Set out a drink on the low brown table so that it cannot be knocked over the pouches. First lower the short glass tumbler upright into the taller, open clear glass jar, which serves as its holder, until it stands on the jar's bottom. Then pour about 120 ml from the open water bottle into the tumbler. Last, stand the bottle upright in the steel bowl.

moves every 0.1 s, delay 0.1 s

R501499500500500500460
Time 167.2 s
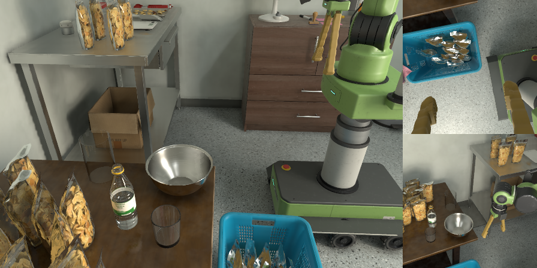C533 R582573443500600500506500600096e667445537

R499499503500500500460
R494499508500500500460
R485499518501499500460
R476499527501498500460
R467501533500497500460
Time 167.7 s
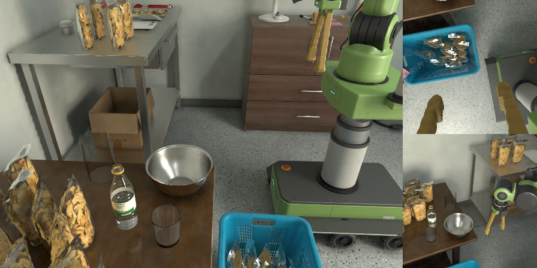C533 R579573447500600500506500600078e667445537

R461503534500496501460
R456506530501496501460
R453509525501495501467
R450514516501493501500
R450518507501492501500
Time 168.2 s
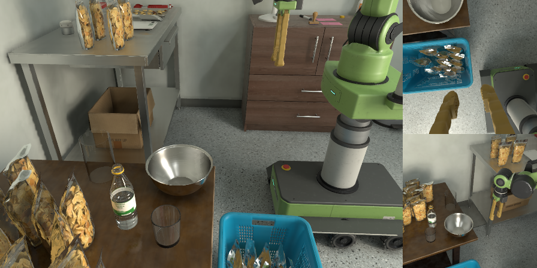C533 R554577464501600499497501600029e662445533

R451521496501492501500
R453523487501492501500
R456524479500492501500
R459525473500491501500
R463525469500491501500
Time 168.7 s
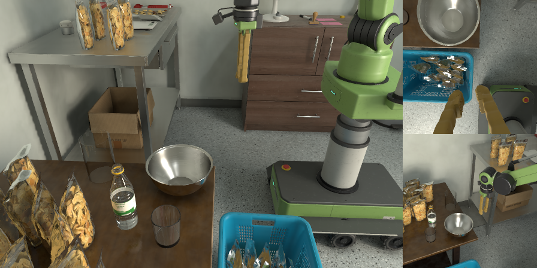C533 R531588461501600500484500599018e637449519

R466525465500492501500
R468525463500493501500
R470525461500493501500
R472525459499492501500
R473524459499492501500
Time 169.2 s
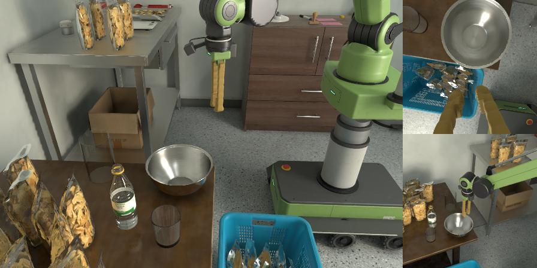C533 R510604440500600501468500595018e614461503

R473525460500493500500
R473526459500493500500
R474526460499493501500
R474526461499492501500
R474527460499492501500
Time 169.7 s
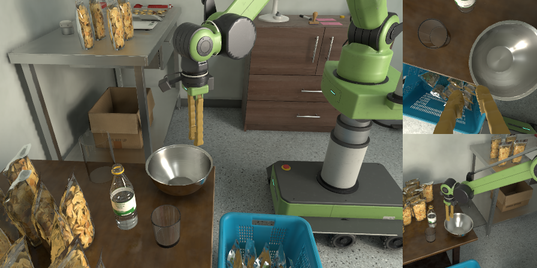C533 R495618418500600501455500589018e596477487

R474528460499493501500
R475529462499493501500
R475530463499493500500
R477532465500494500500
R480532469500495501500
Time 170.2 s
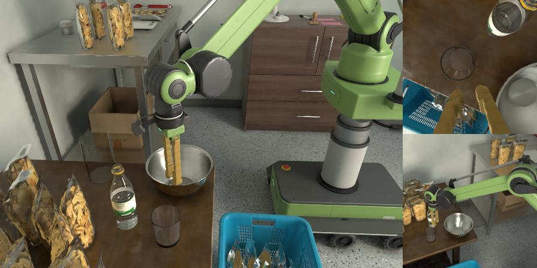C533 R481635398501600500443500582018e583500472

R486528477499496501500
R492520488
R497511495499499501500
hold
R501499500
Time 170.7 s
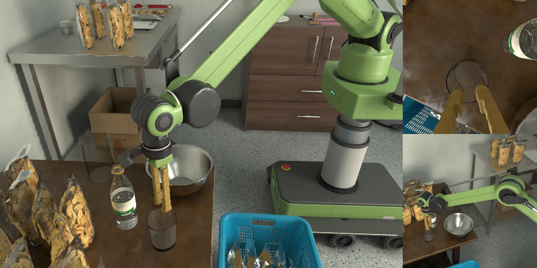C533 R475646389500600500439500579018e576517465

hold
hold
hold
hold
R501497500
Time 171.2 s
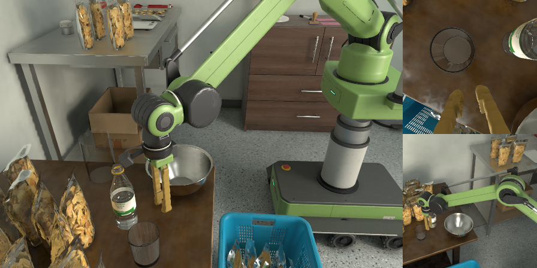C533 R476646389500600500439500579018e577516465

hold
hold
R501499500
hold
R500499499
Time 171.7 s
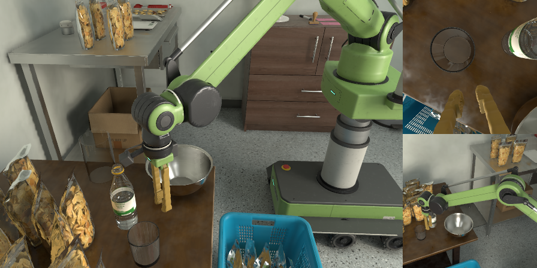C533 R476646389500600500439500579018e577516465

R498499496
R494499492
R488500485
R483501479500499500500
R482502476
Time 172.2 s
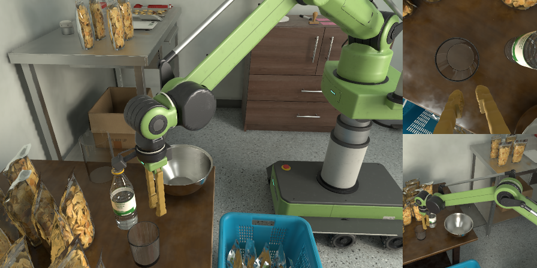C533 R472646384500600500439500579018e575521464

R483501477
R487501483
R492501490
R497500495499499501500
hold
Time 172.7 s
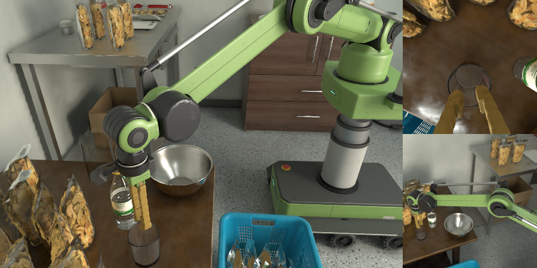C533 R464647376500600500438500579018e572537459

hold
hold
R501504501
R502509501
R502517501
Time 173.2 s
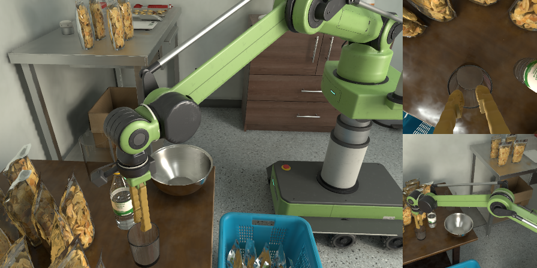C533 R464649376500600500438500578018e572537459

R502523501
R501527501
R501526501
R501520500
R501513500500500500530
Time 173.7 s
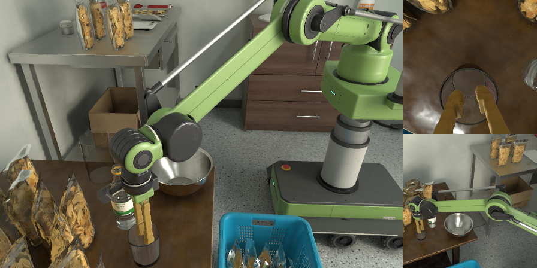C533 R465662376500600500438500578018e570544458

R500506500
R500502500
hold
hold
hold
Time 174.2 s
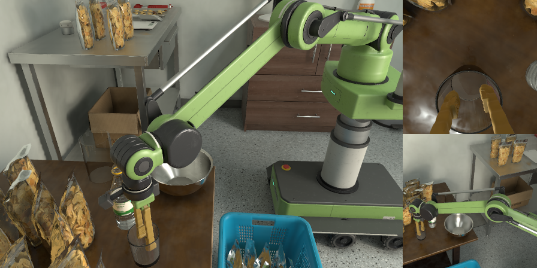C533 R465665376500600500438500578031e570547458

hold
hold
hold
hold
hold
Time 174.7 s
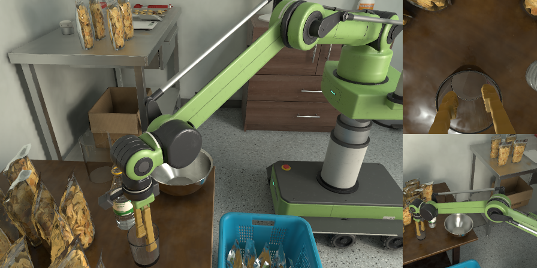C533 R465665376500600500438500578036e570547458

hold
hold
hold
hold
hold
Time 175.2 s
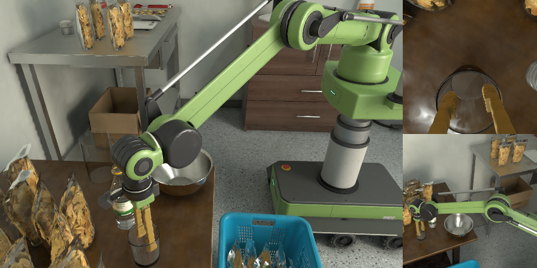C533 R465665376500600500438500578037e570547458

hold
hold
hold
hold
hold
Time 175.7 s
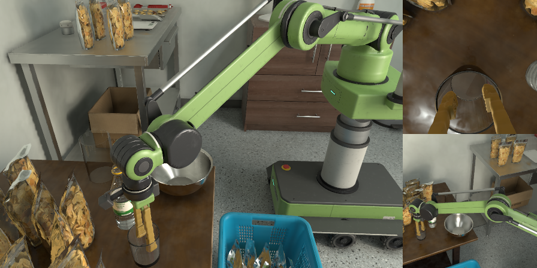C533 R465665376500600500438500578037e570547458

hold
hold
hold
hold
hold
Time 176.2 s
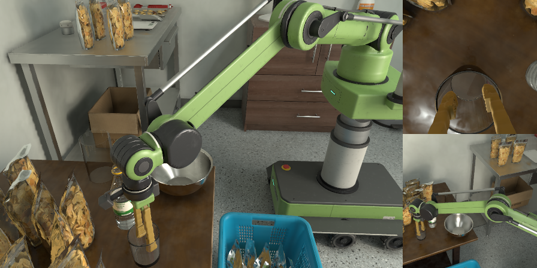C533 R465665376500600500438500578037e570547458

hold
hold
hold
R501497500
R501492500
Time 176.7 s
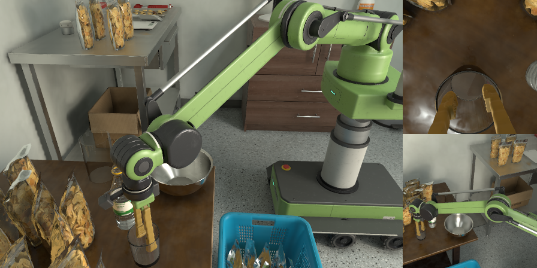C533 R465665376500600500438500578038e570547458

R501484500
R501470500500501500500
R501457500500502500500
R501449502500503500500
R500446504500503500500
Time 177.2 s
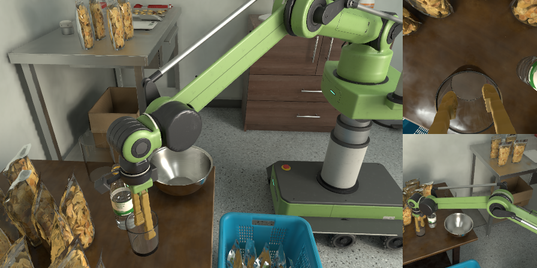C533 R465651376500600500439500579038e571539459

R500446507500503500500
R500445510500503501500
R500447514500504501500
R500449519500504500500
R500454527500504500500
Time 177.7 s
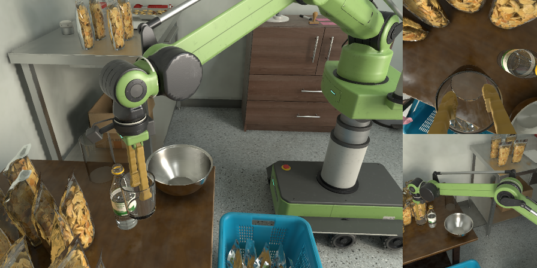C533 R465623382500600500444500583038e575520464

R500459535500505500500
R499471543500505500500
R498483549500504500500
R497494553500504500500
R496500553501504500500
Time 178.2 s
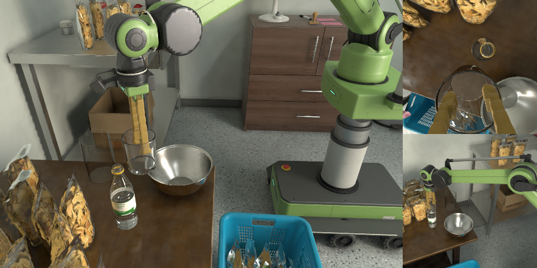C533 R464608404500600499451500587038e579501476

R490505552501504500500
R485505550501505500500
R478505548500505500500
R473505545500504500500
R467504541501504500500
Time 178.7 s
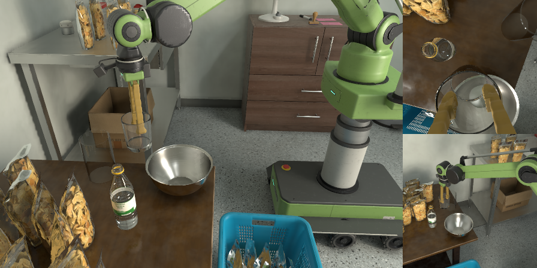C533 R456611431500600499459501591038e577494489

R463504536501504500500
R459504532500504500500
R456504528500504500500
R455504526501504501500
R455504525501504501500
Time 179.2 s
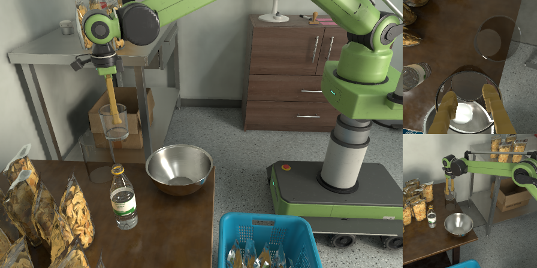C533 R436614447501600500465501594038e565506496

R460503522500504501500
R466503519500503501500
R474500514500502501500
R481500510500502501500
R489500506
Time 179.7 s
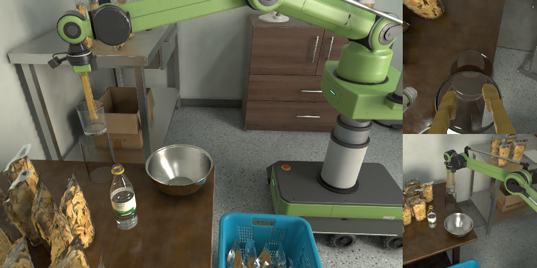C533 R415617459501600500471500596038e552529500

hold
hold
hold
hold
hold
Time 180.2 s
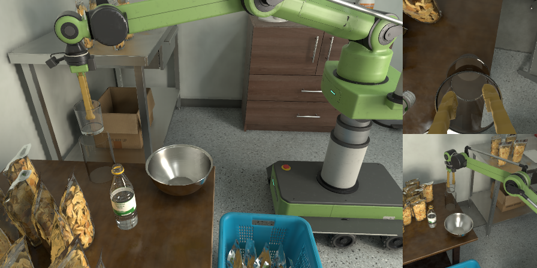C533 R413617461500600500472500596038e551534500

hold
hold
hold
hold
hold
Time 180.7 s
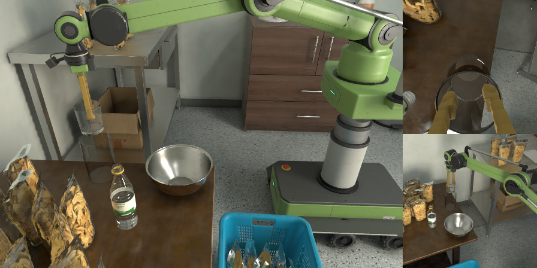C533 R413617460500600500472500596038e551534500

hold
hold
hold
hold
hold
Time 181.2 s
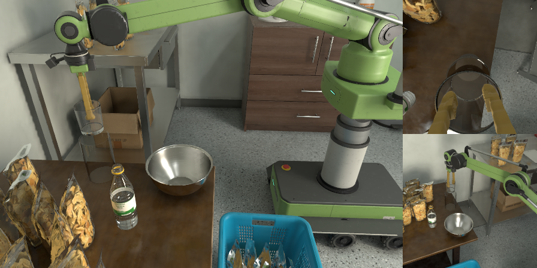C533 R413617460500600500472500596038e551534500

hold
hold
hold
hold
hold
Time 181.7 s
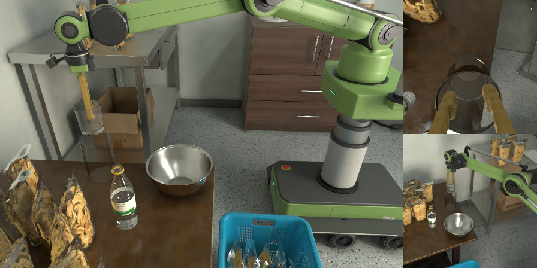C533 R413617460500600500472500596038e551534500

hold
hold
hold
hold
hold
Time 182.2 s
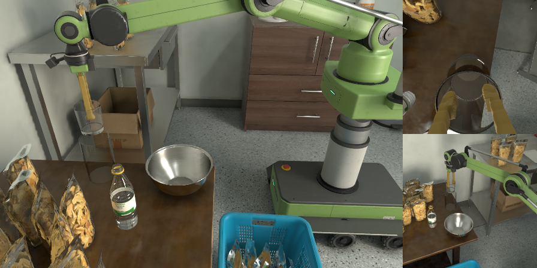C533 R413617460500600500472500596038e551534500

hold
hold
hold
hold
hold
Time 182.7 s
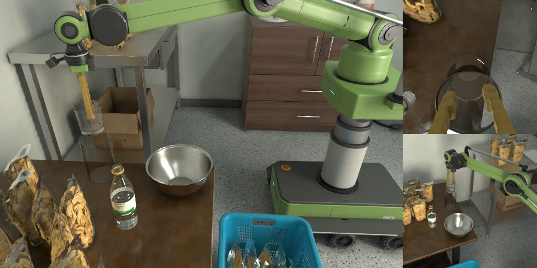C533 R413617460500600500472500596038e551534500

hold
hold
hold
hold
hold
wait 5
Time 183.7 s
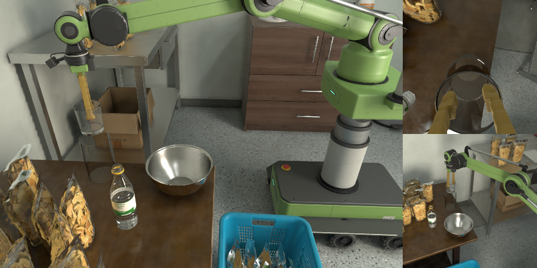C533 R413617460500600500472500596038e551534500

hold
hold
hold
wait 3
R501503499
R501511499
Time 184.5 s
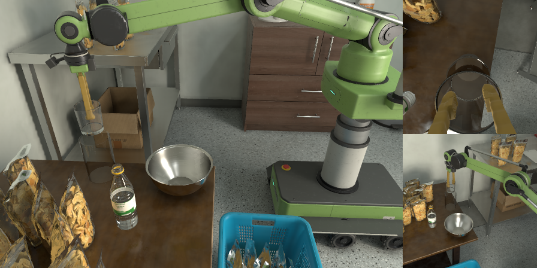C533 R413617460500600500472500596038e551534500

R501524499
R501534500
R500540500
R500543500
R500545500
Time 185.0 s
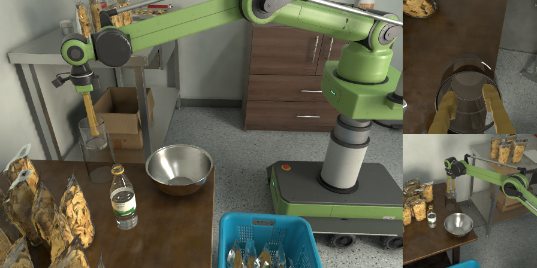C533 R413635460500600500472500596038e550538500

R502541500500500501500
R502524500
R501506500
hold
hold
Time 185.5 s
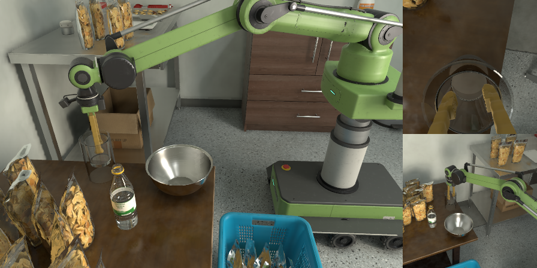C533 R414649461499600500472500596038e548546499

hold
hold
hold
hold
hold
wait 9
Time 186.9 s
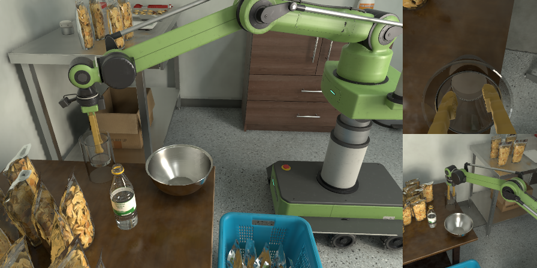C533 R414649461499600500472500596038e548546499

hold
hold
hold
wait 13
R500501500e493544501
R500509500e493551501
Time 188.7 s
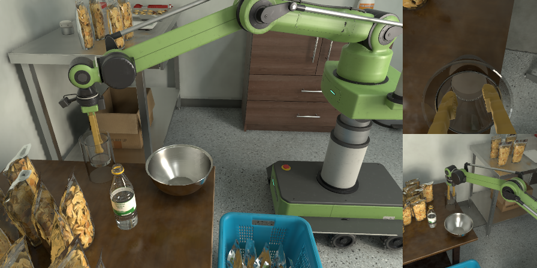C533 R414649461499600500472500596038e548546499

R500517500e493558501
R500518499e494559500
R500511499e494554500
R500506500e495550500
R500505500e495549501
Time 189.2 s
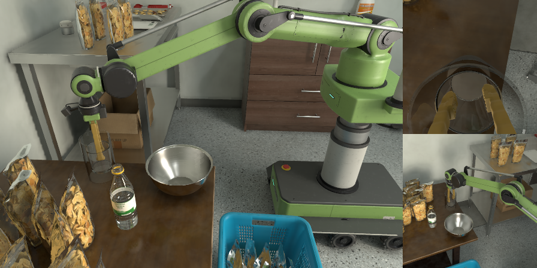C533 R414657460499600500472500596038e548553499

R500504500e494548502
R500504500e495548500
R500504500e494548501
R500505499e495549500
R500505499e495548500
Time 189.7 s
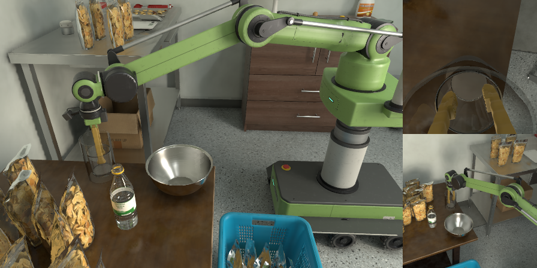C533 R414661461499600500472500596038e548557499

R500505500e495548500
R500504500e495547501
R500501500e495545501
Re495542501
hold
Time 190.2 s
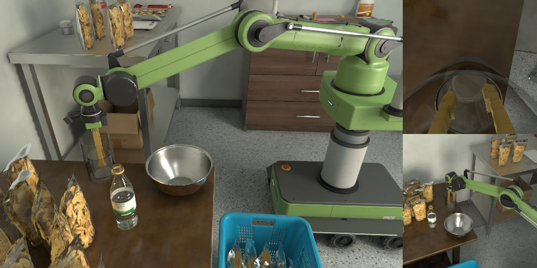C533 R414664460500600500472500596038e548560499

hold
R502498500500500501500
hold
hold
hold
hold
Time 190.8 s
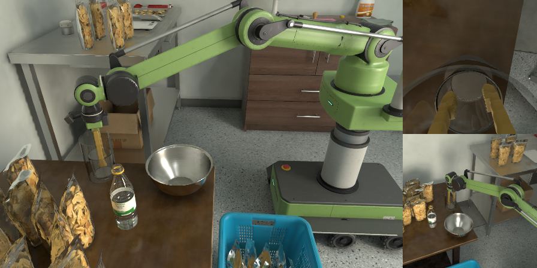C533 R414664461499600500472500596038e548558499

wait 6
R500497500499500500482
R501496500
hold
hold
hold
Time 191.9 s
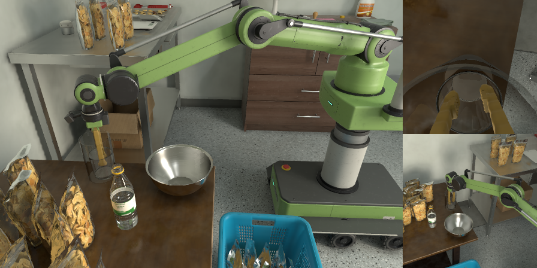C533 R415663461499600499472500596028e548557500

hold
hold
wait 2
R500492500501500499500
R499482500
R499468499
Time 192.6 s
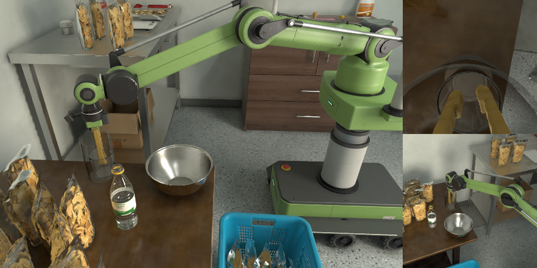C533 R415663461499600499472500596020e548558500

R500456500
R500449500
R500448500
R501455499500499502500
R503465497499498504540
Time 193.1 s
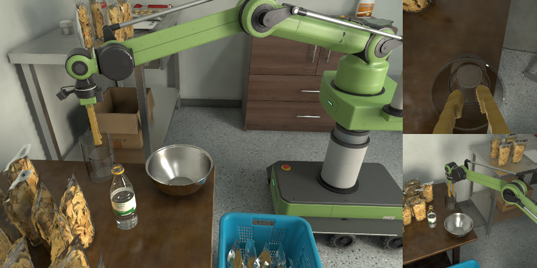C533 R414640461500600500472500596020e550547500

R507477493498498506540
R512486490497498508540
R515489488497497508540
R518489487497497508540
R526495481497497510540
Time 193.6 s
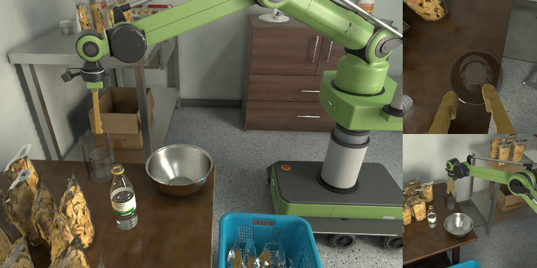C533 R419628457489599496468500595041e559526501

R535500475496496511538
R541505469495496512500
R542508467494496513500
R542508464494495513500
R539510462494495513500
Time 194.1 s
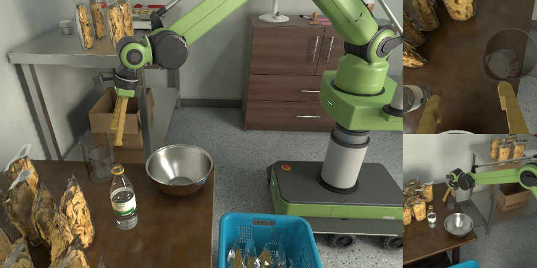C533 R436629443468594487462500592086e575503498

R536512460493495514500
R535513458492494515500
R528515458492494514500
R521518460492495513500
R510518469494496510500
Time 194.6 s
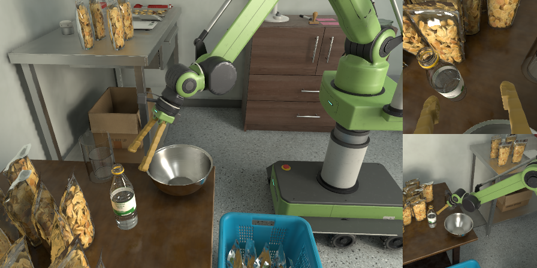C533 R454637421446579471453500588088e585497490

R501514481496497506500
R497508492498499503500
hold
hold
hold
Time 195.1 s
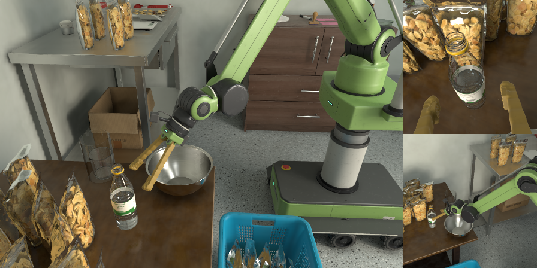C533 R456643412439571465449500586088e583502485

R497503497
R492508495
R486515491
R481520488
R479524486
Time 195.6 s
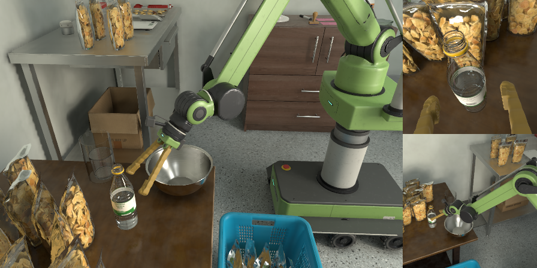C533 R453646410439571464449500586088e580507483

R480523488
R485517491
R490511494500499500471
R496505496
R498501498
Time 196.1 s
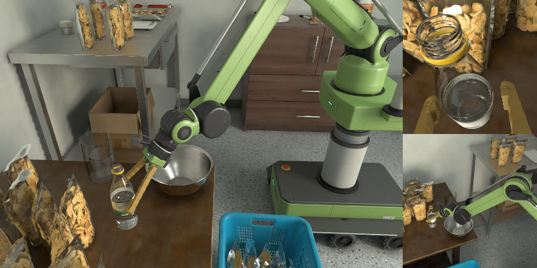C533 R443658404440571464449500586088e572519479

R500499499
hold
hold
hold
hold
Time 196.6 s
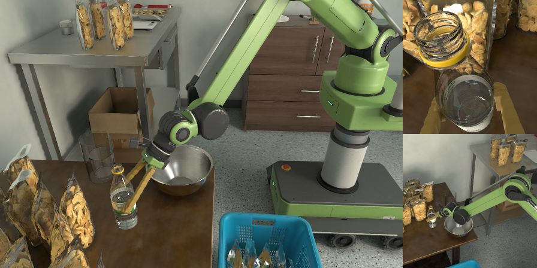C533 R443658404440571464449500586065e572520479

hold
hold
R501493500499501500495
R501486500
R500472503502500501500
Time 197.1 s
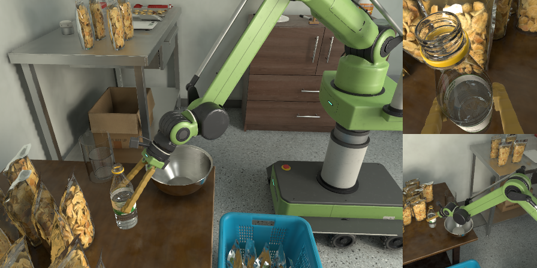C533 R443658404439571464449500586062e572520479

R499461506504500503500
R497451512506501504500
R493448518508502505500
R489448526509502506500
R486453532510503507500
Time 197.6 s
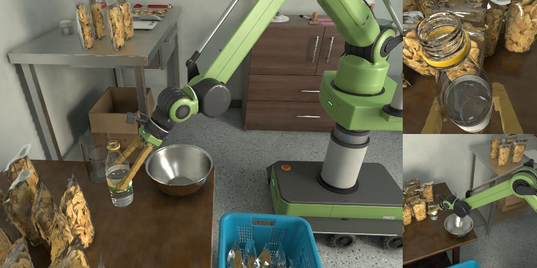C533 R441637409436571471450490586062e580507483

R483459538511503508500
R481464541512504508500
R479468545512504507500
R479473547513504507500
R477479550513505507500
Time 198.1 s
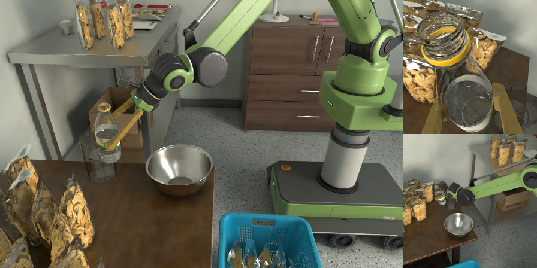C533 R432618427427568487457469585062e585497491

R477484551513505507500
R477491552512504506500
R477497552512504506500
R477505553512505505500
R478511551511504505500
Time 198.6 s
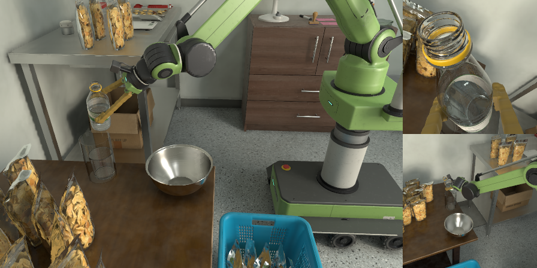C533 R418610457420559509468444577062e582497498

R478517549510504504500
R479522548510504504500
R480526547511503504500
R481528545512503504500
R483529539514503504500
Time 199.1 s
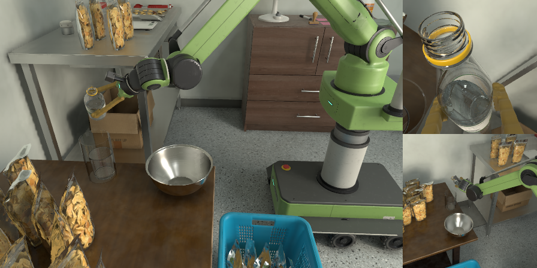C533 R406621483417549525478428566062e570507502

R485528533517503505500
R491522521516502505500
R497517510514501505500
R500509502510501503500
R501505499506501502500
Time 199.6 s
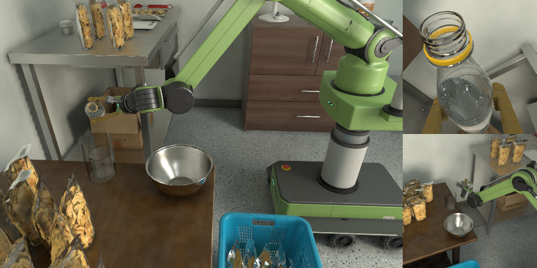C533 R400634498414533539487411544062e559524502

R501500498503500501500
hold
hold
hold
R501497499503500501500
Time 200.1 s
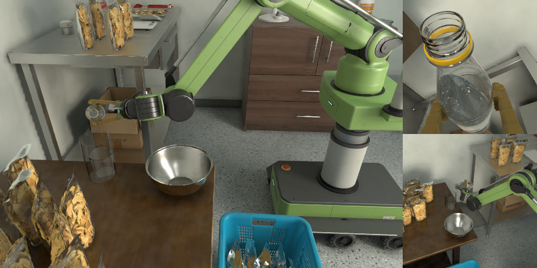C533 R400636498414529541488409540062e558527501

R500495498506500502500
R500494497509500503500
R501493497510501503500
R501493497511501504500
R500493499511500504500
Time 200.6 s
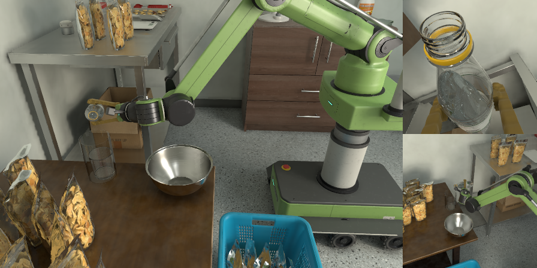C533 R399634497413522544491405529062e557530499

R500493500510500503500
R501493500508500502500
R501495499506500502500
R501495500505500502500
R500495500505500502500
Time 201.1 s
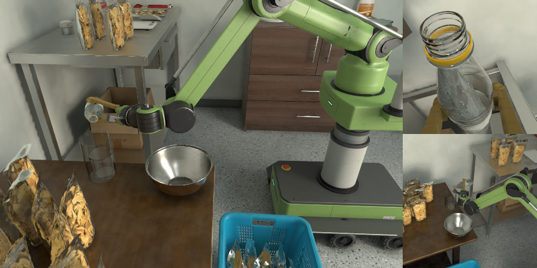C533 R399632497412511547495401514062e556534497

R501494500505500502500
R501494500505500502500
R501494500505500501500
R500495500504500501500
R501495499
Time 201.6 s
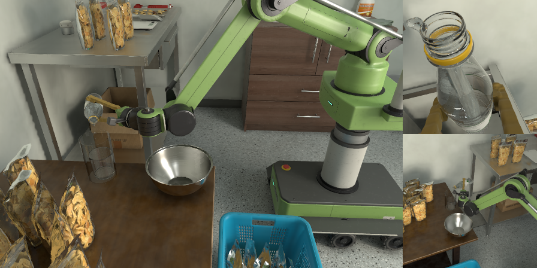C533 R399630497412503548498400504062e555536497

R501496499501500501500
hold
R500498500501500500500
hold
hold
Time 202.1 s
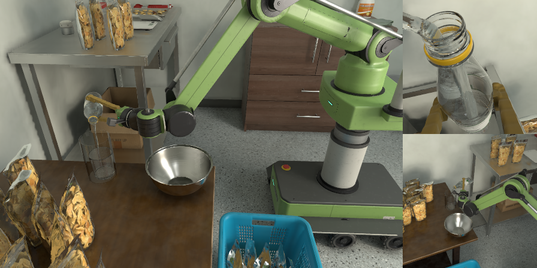C533 R399629497412501548499400502062e555537497

hold
R501498500501500501500
R501497500
hold
hold
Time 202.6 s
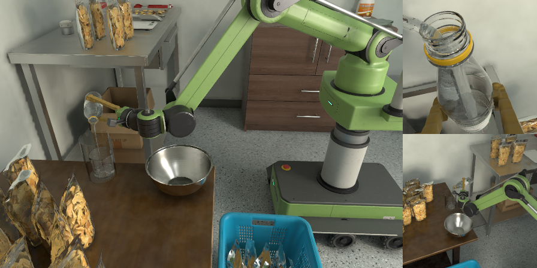C533 R399629497412501548500400501062e555537497

R501498500501500500500
hold
hold
R501497500
hold
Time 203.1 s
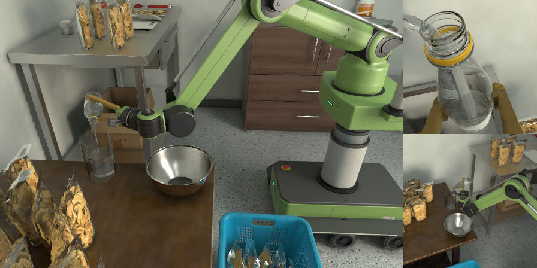C533 R399629497412500548500400500062e555537497

R501497500501500501500
hold
R501499500500500500500
R501502500496500499500
R500505500493500498500
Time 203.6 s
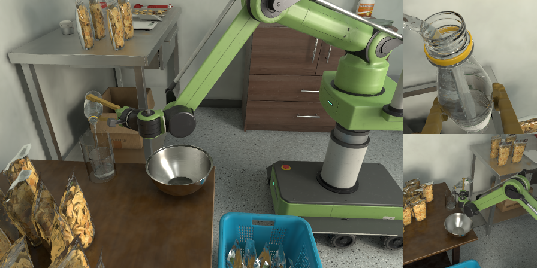C533 R399629497412499548500400499062e555537497

R500506500491500497500
R501505500491500497500
hold
R501499500498500499500
hold
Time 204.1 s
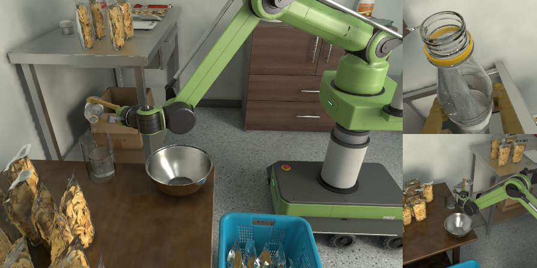C533 R399632497412509547496401513062e556535497

hold
hold
hold
hold
hold
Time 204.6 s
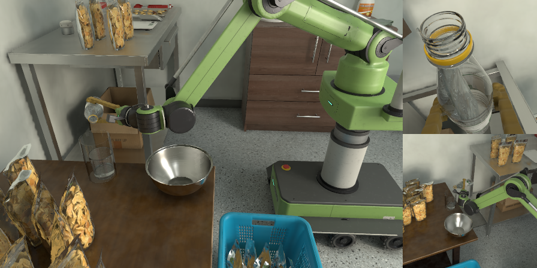C533 R399632497412510547496401513062e556534498

hold
hold
hold
hold
hold
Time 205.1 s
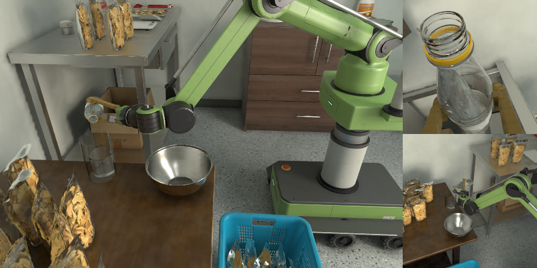C533 R399632497412510547496401513062e556534498

hold
hold
hold
hold
hold
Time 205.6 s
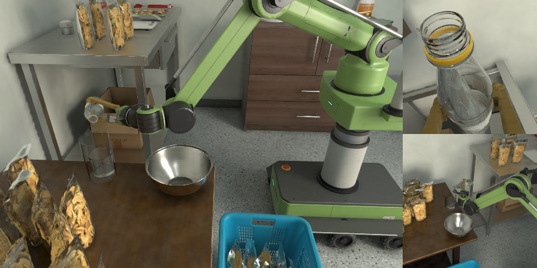C533 R399632497412510547496401513062e556534497

hold
hold
hold
hold
R501496500503500501500
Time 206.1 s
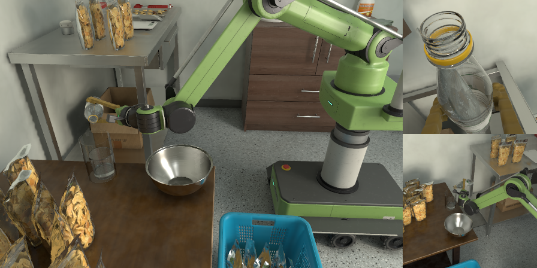C533 R399632497412510547496401513062e556534497

R501495500505500502500
R500494500505500502500
R500494500505500502500
R501494500505500502500
R501494499505500502500
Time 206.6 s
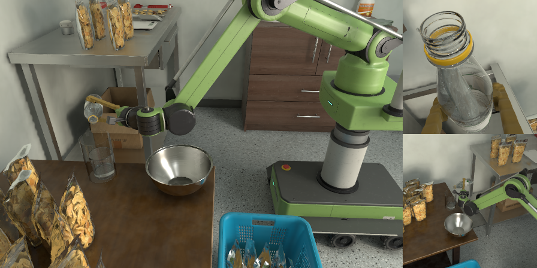C533 R399630497412505548498400506062e555536497

R501494499504500501500
R501495500504500501500
R501495500503500501500
R501496500502500501500
hold
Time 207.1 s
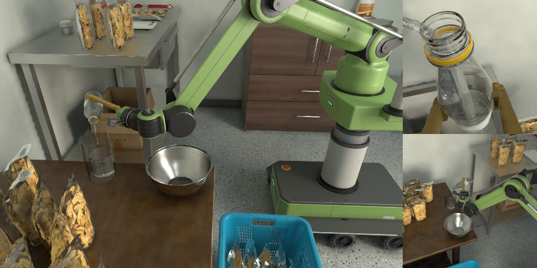C533 R399629497412499548500400499062e555537497

hold
hold
R501498500501500500500
hold
R500497500
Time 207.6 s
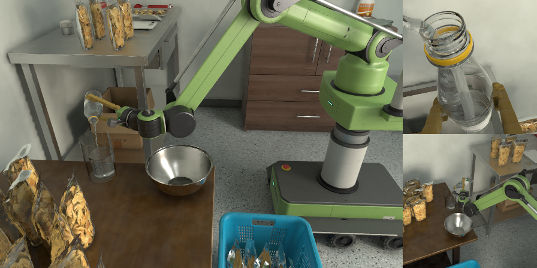C533 R399628497412499548500400498062e555537497

hold
R501497499501500501500
hold
R501498500
hold
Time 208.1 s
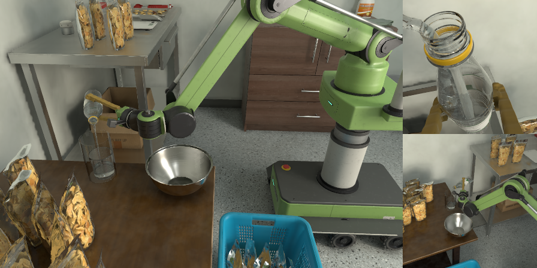C533 R399628496412497548501400496062e555538497

hold
R501497500501500500500
hold
hold
hold
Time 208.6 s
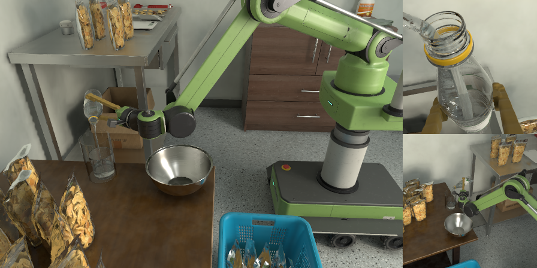C533 R399628497412497548501400496062e555538497

hold
R501497499501500501500
hold
hold
hold
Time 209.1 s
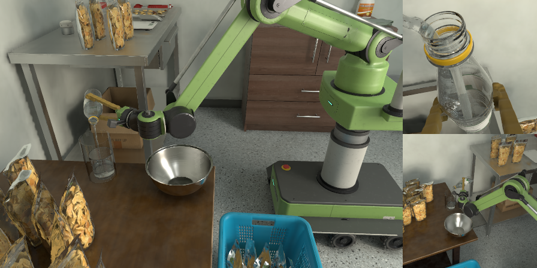C533 R399627496412496548502400495062e555538497

hold
R500498500501500500500
R500497500
hold
hold
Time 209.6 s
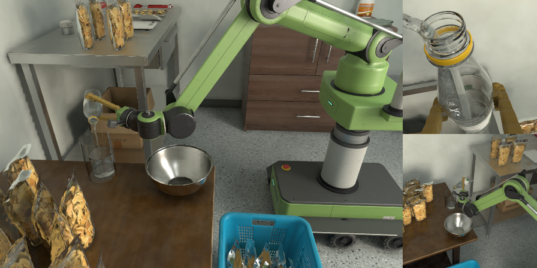C533 R399627496412496548502400494062e555538497

R501498500
R501498500501500501500
R501497500
R501498500500500500500
R501501500497500499500
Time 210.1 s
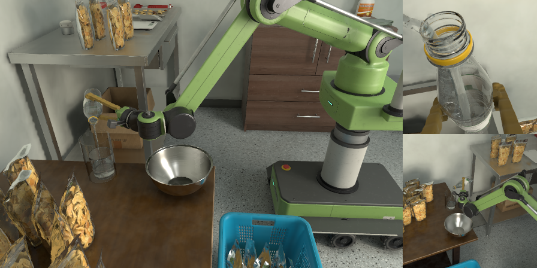C533 R399627496412495548502400493062e554538497

R501506500493500498500
R501508501490500497500
R500508501488500496500
R500508500488500496500
R501507500487500496500
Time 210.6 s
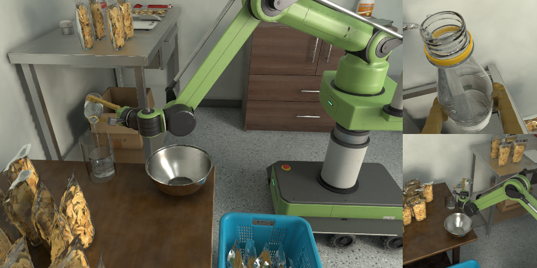C533 R399631497412505548498400507062e555536497

R501505500488500496500
R501504500488500496500
R500504501489500497500
R500502502491500497500
R500501502
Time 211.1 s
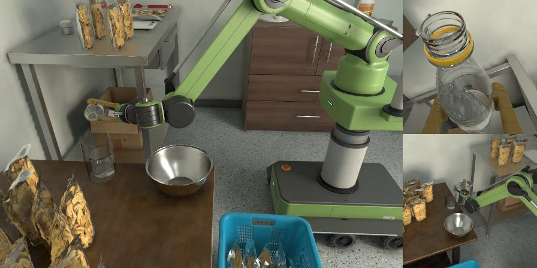C533 R399634497413520545492404527062e557531499

hold
hold
hold
hold
hold
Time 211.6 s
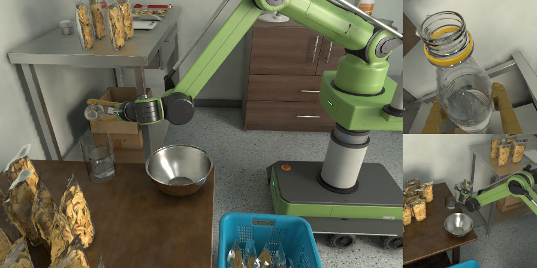C533 R399635497414525544490406533062e557530500

hold
hold
hold
hold
hold
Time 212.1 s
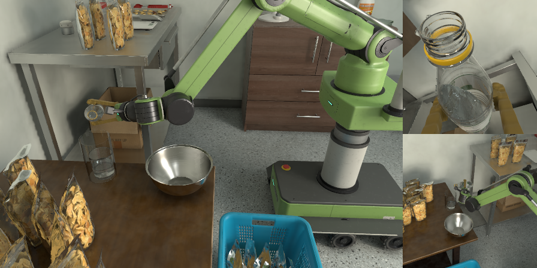C533 R399635497414525544490406533062e557530500

hold
hold
hold
hold
hold
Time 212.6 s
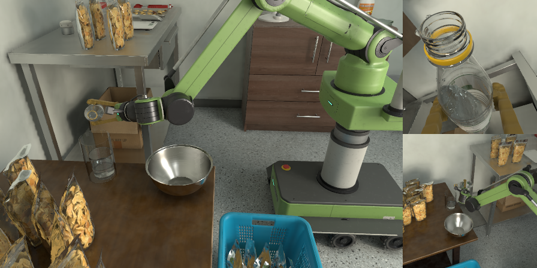C533 R399635497414525544490406533062e557530500

hold
hold
hold
hold
hold
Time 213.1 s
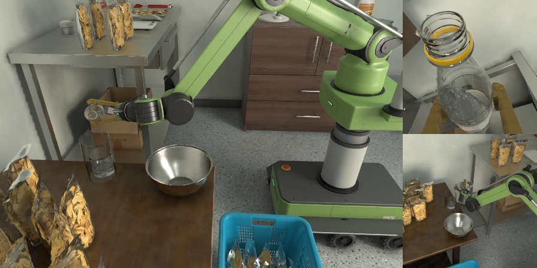C533 R399635497414525544490406533062e557530500

hold
hold
hold
R501497500498500500500
R503496500496500499500
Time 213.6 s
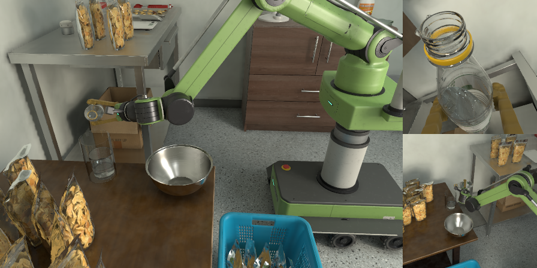C533 R399635497414525544490406533062e557530500

R506494500493499498500
R510493497490499497500
R519491492487499496500
R527489486484499495500
R536488481483498495500
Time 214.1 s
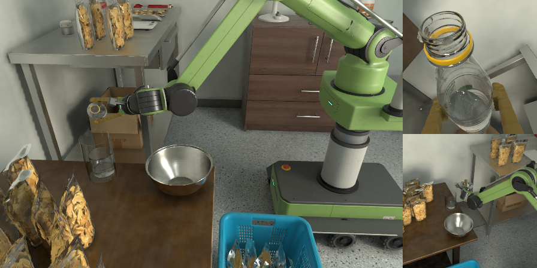C533 R403633496414535538486413547062e561521502

R542489477484497495500
R545490474486497495500
R545490473487498495500
R546492472487498495500
R546493472487497495500
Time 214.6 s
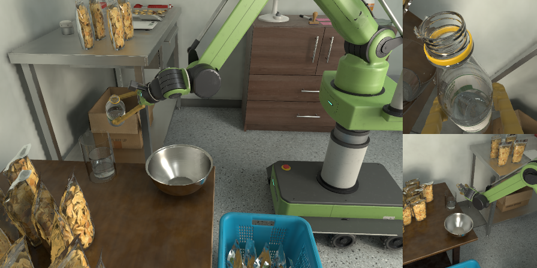C533 R425628483417551522476432569062e576501502

R546494470487497494500
R546494470487497494500
R546496470486497494500
R546498468486497494500
R545500468486497493500
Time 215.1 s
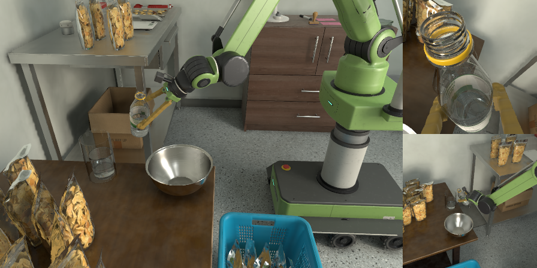C533 R446626469421561506468451581062e590488502

R544501468485496493500
R544502468485496493500
R543504468485497493500
R538505472487498493500
R530507478489498494500
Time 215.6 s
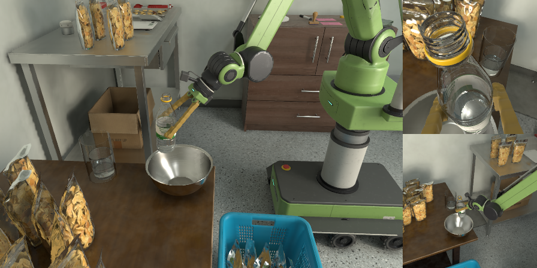C533 R472627451430569482458482589062e600481502

R519507486492498496500
R510507492495499497500
R504504497
hold
hold
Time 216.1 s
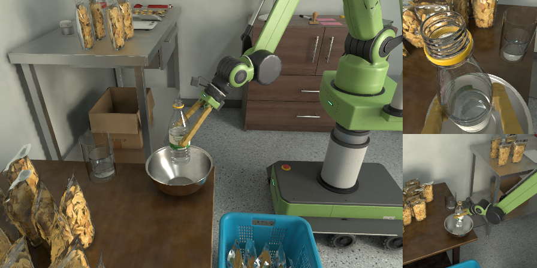C533 R481631444435571471456496590062e600480501

hold
R500505500499500500500
R500513499
R500525499
R501534499
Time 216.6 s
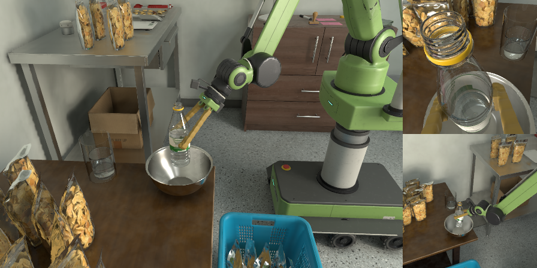C533 R481633444436571471456497590062e598482500

R500540500
R501538500
R501530500
R501521500
R501512500500500499500
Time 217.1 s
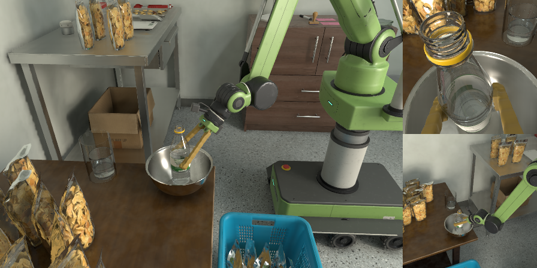C533 R481653444435570470456497590062e585495493

R501507500
R501503500
hold
hold
R500500500500500500526
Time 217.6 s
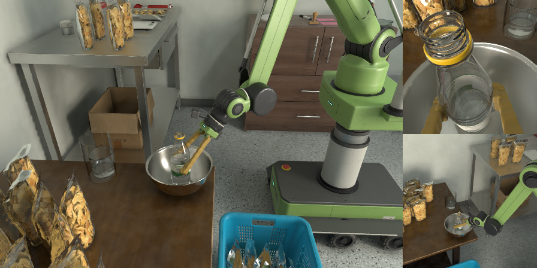C533 R481657444436571470456498590062e582499492

hold
R500499500
hold
R501498500
hold
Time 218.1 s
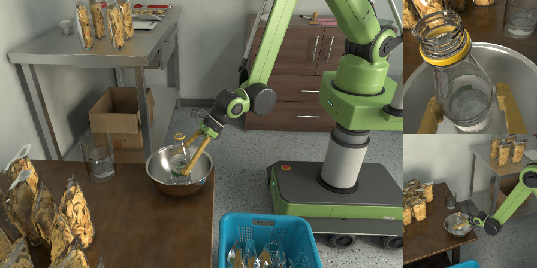C533 R481657444436571470456498590081e582499492

hold
hold
hold
R501498500
R501497500
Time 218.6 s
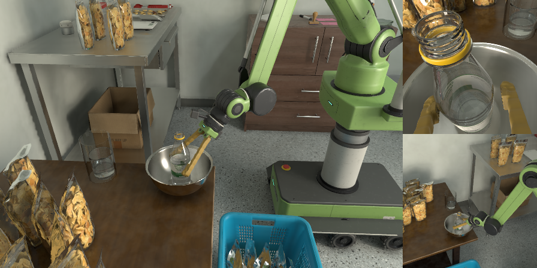C533 R481657444436571470456498590088e582499492

R504495501
R508491504
R516483507
R523475510
R528468512
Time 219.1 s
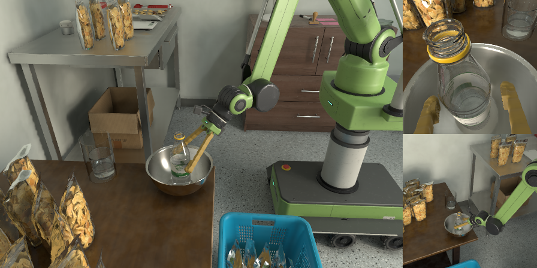C533 R484653445436571470456498590088e586495494

R529465513
R526465512
R521468510
R515477507
R510486503
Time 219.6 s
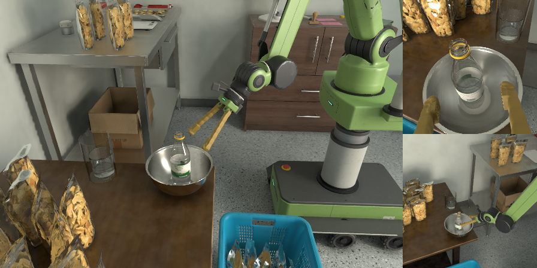C533 R498636452436571470456498590088e602479502

R504493501
hold
R501499500
hold
hold
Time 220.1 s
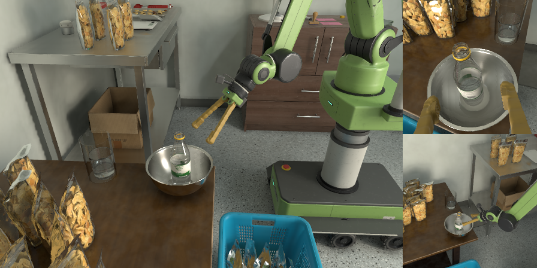C533 R500633453436571470456498590088e606476504

hold
hold
hold
hold
hold
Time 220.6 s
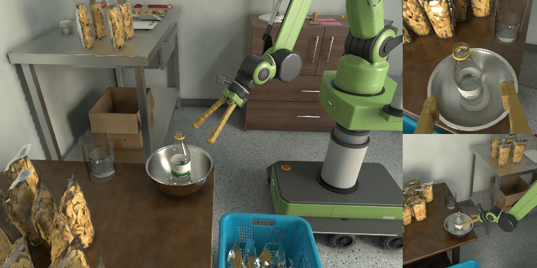C533 R500633453436571470456498590088e606476504

hold
hold
hold
hold
hold
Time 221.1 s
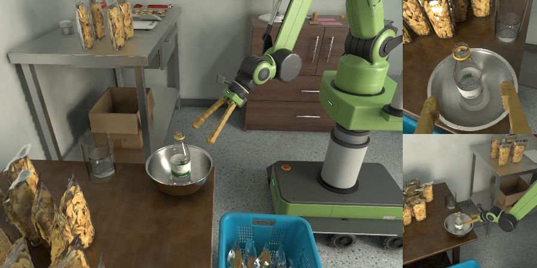C533 R500633453436571470456498590088e606476504

hold
hold
hold
hold
hold
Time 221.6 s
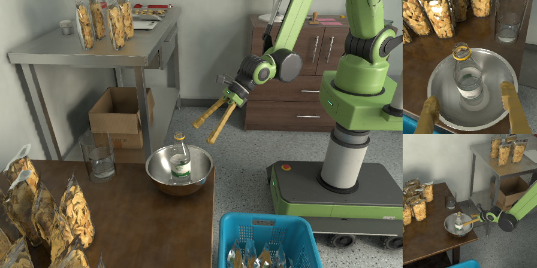C533 R500633453436571470456498590088e606476504

done
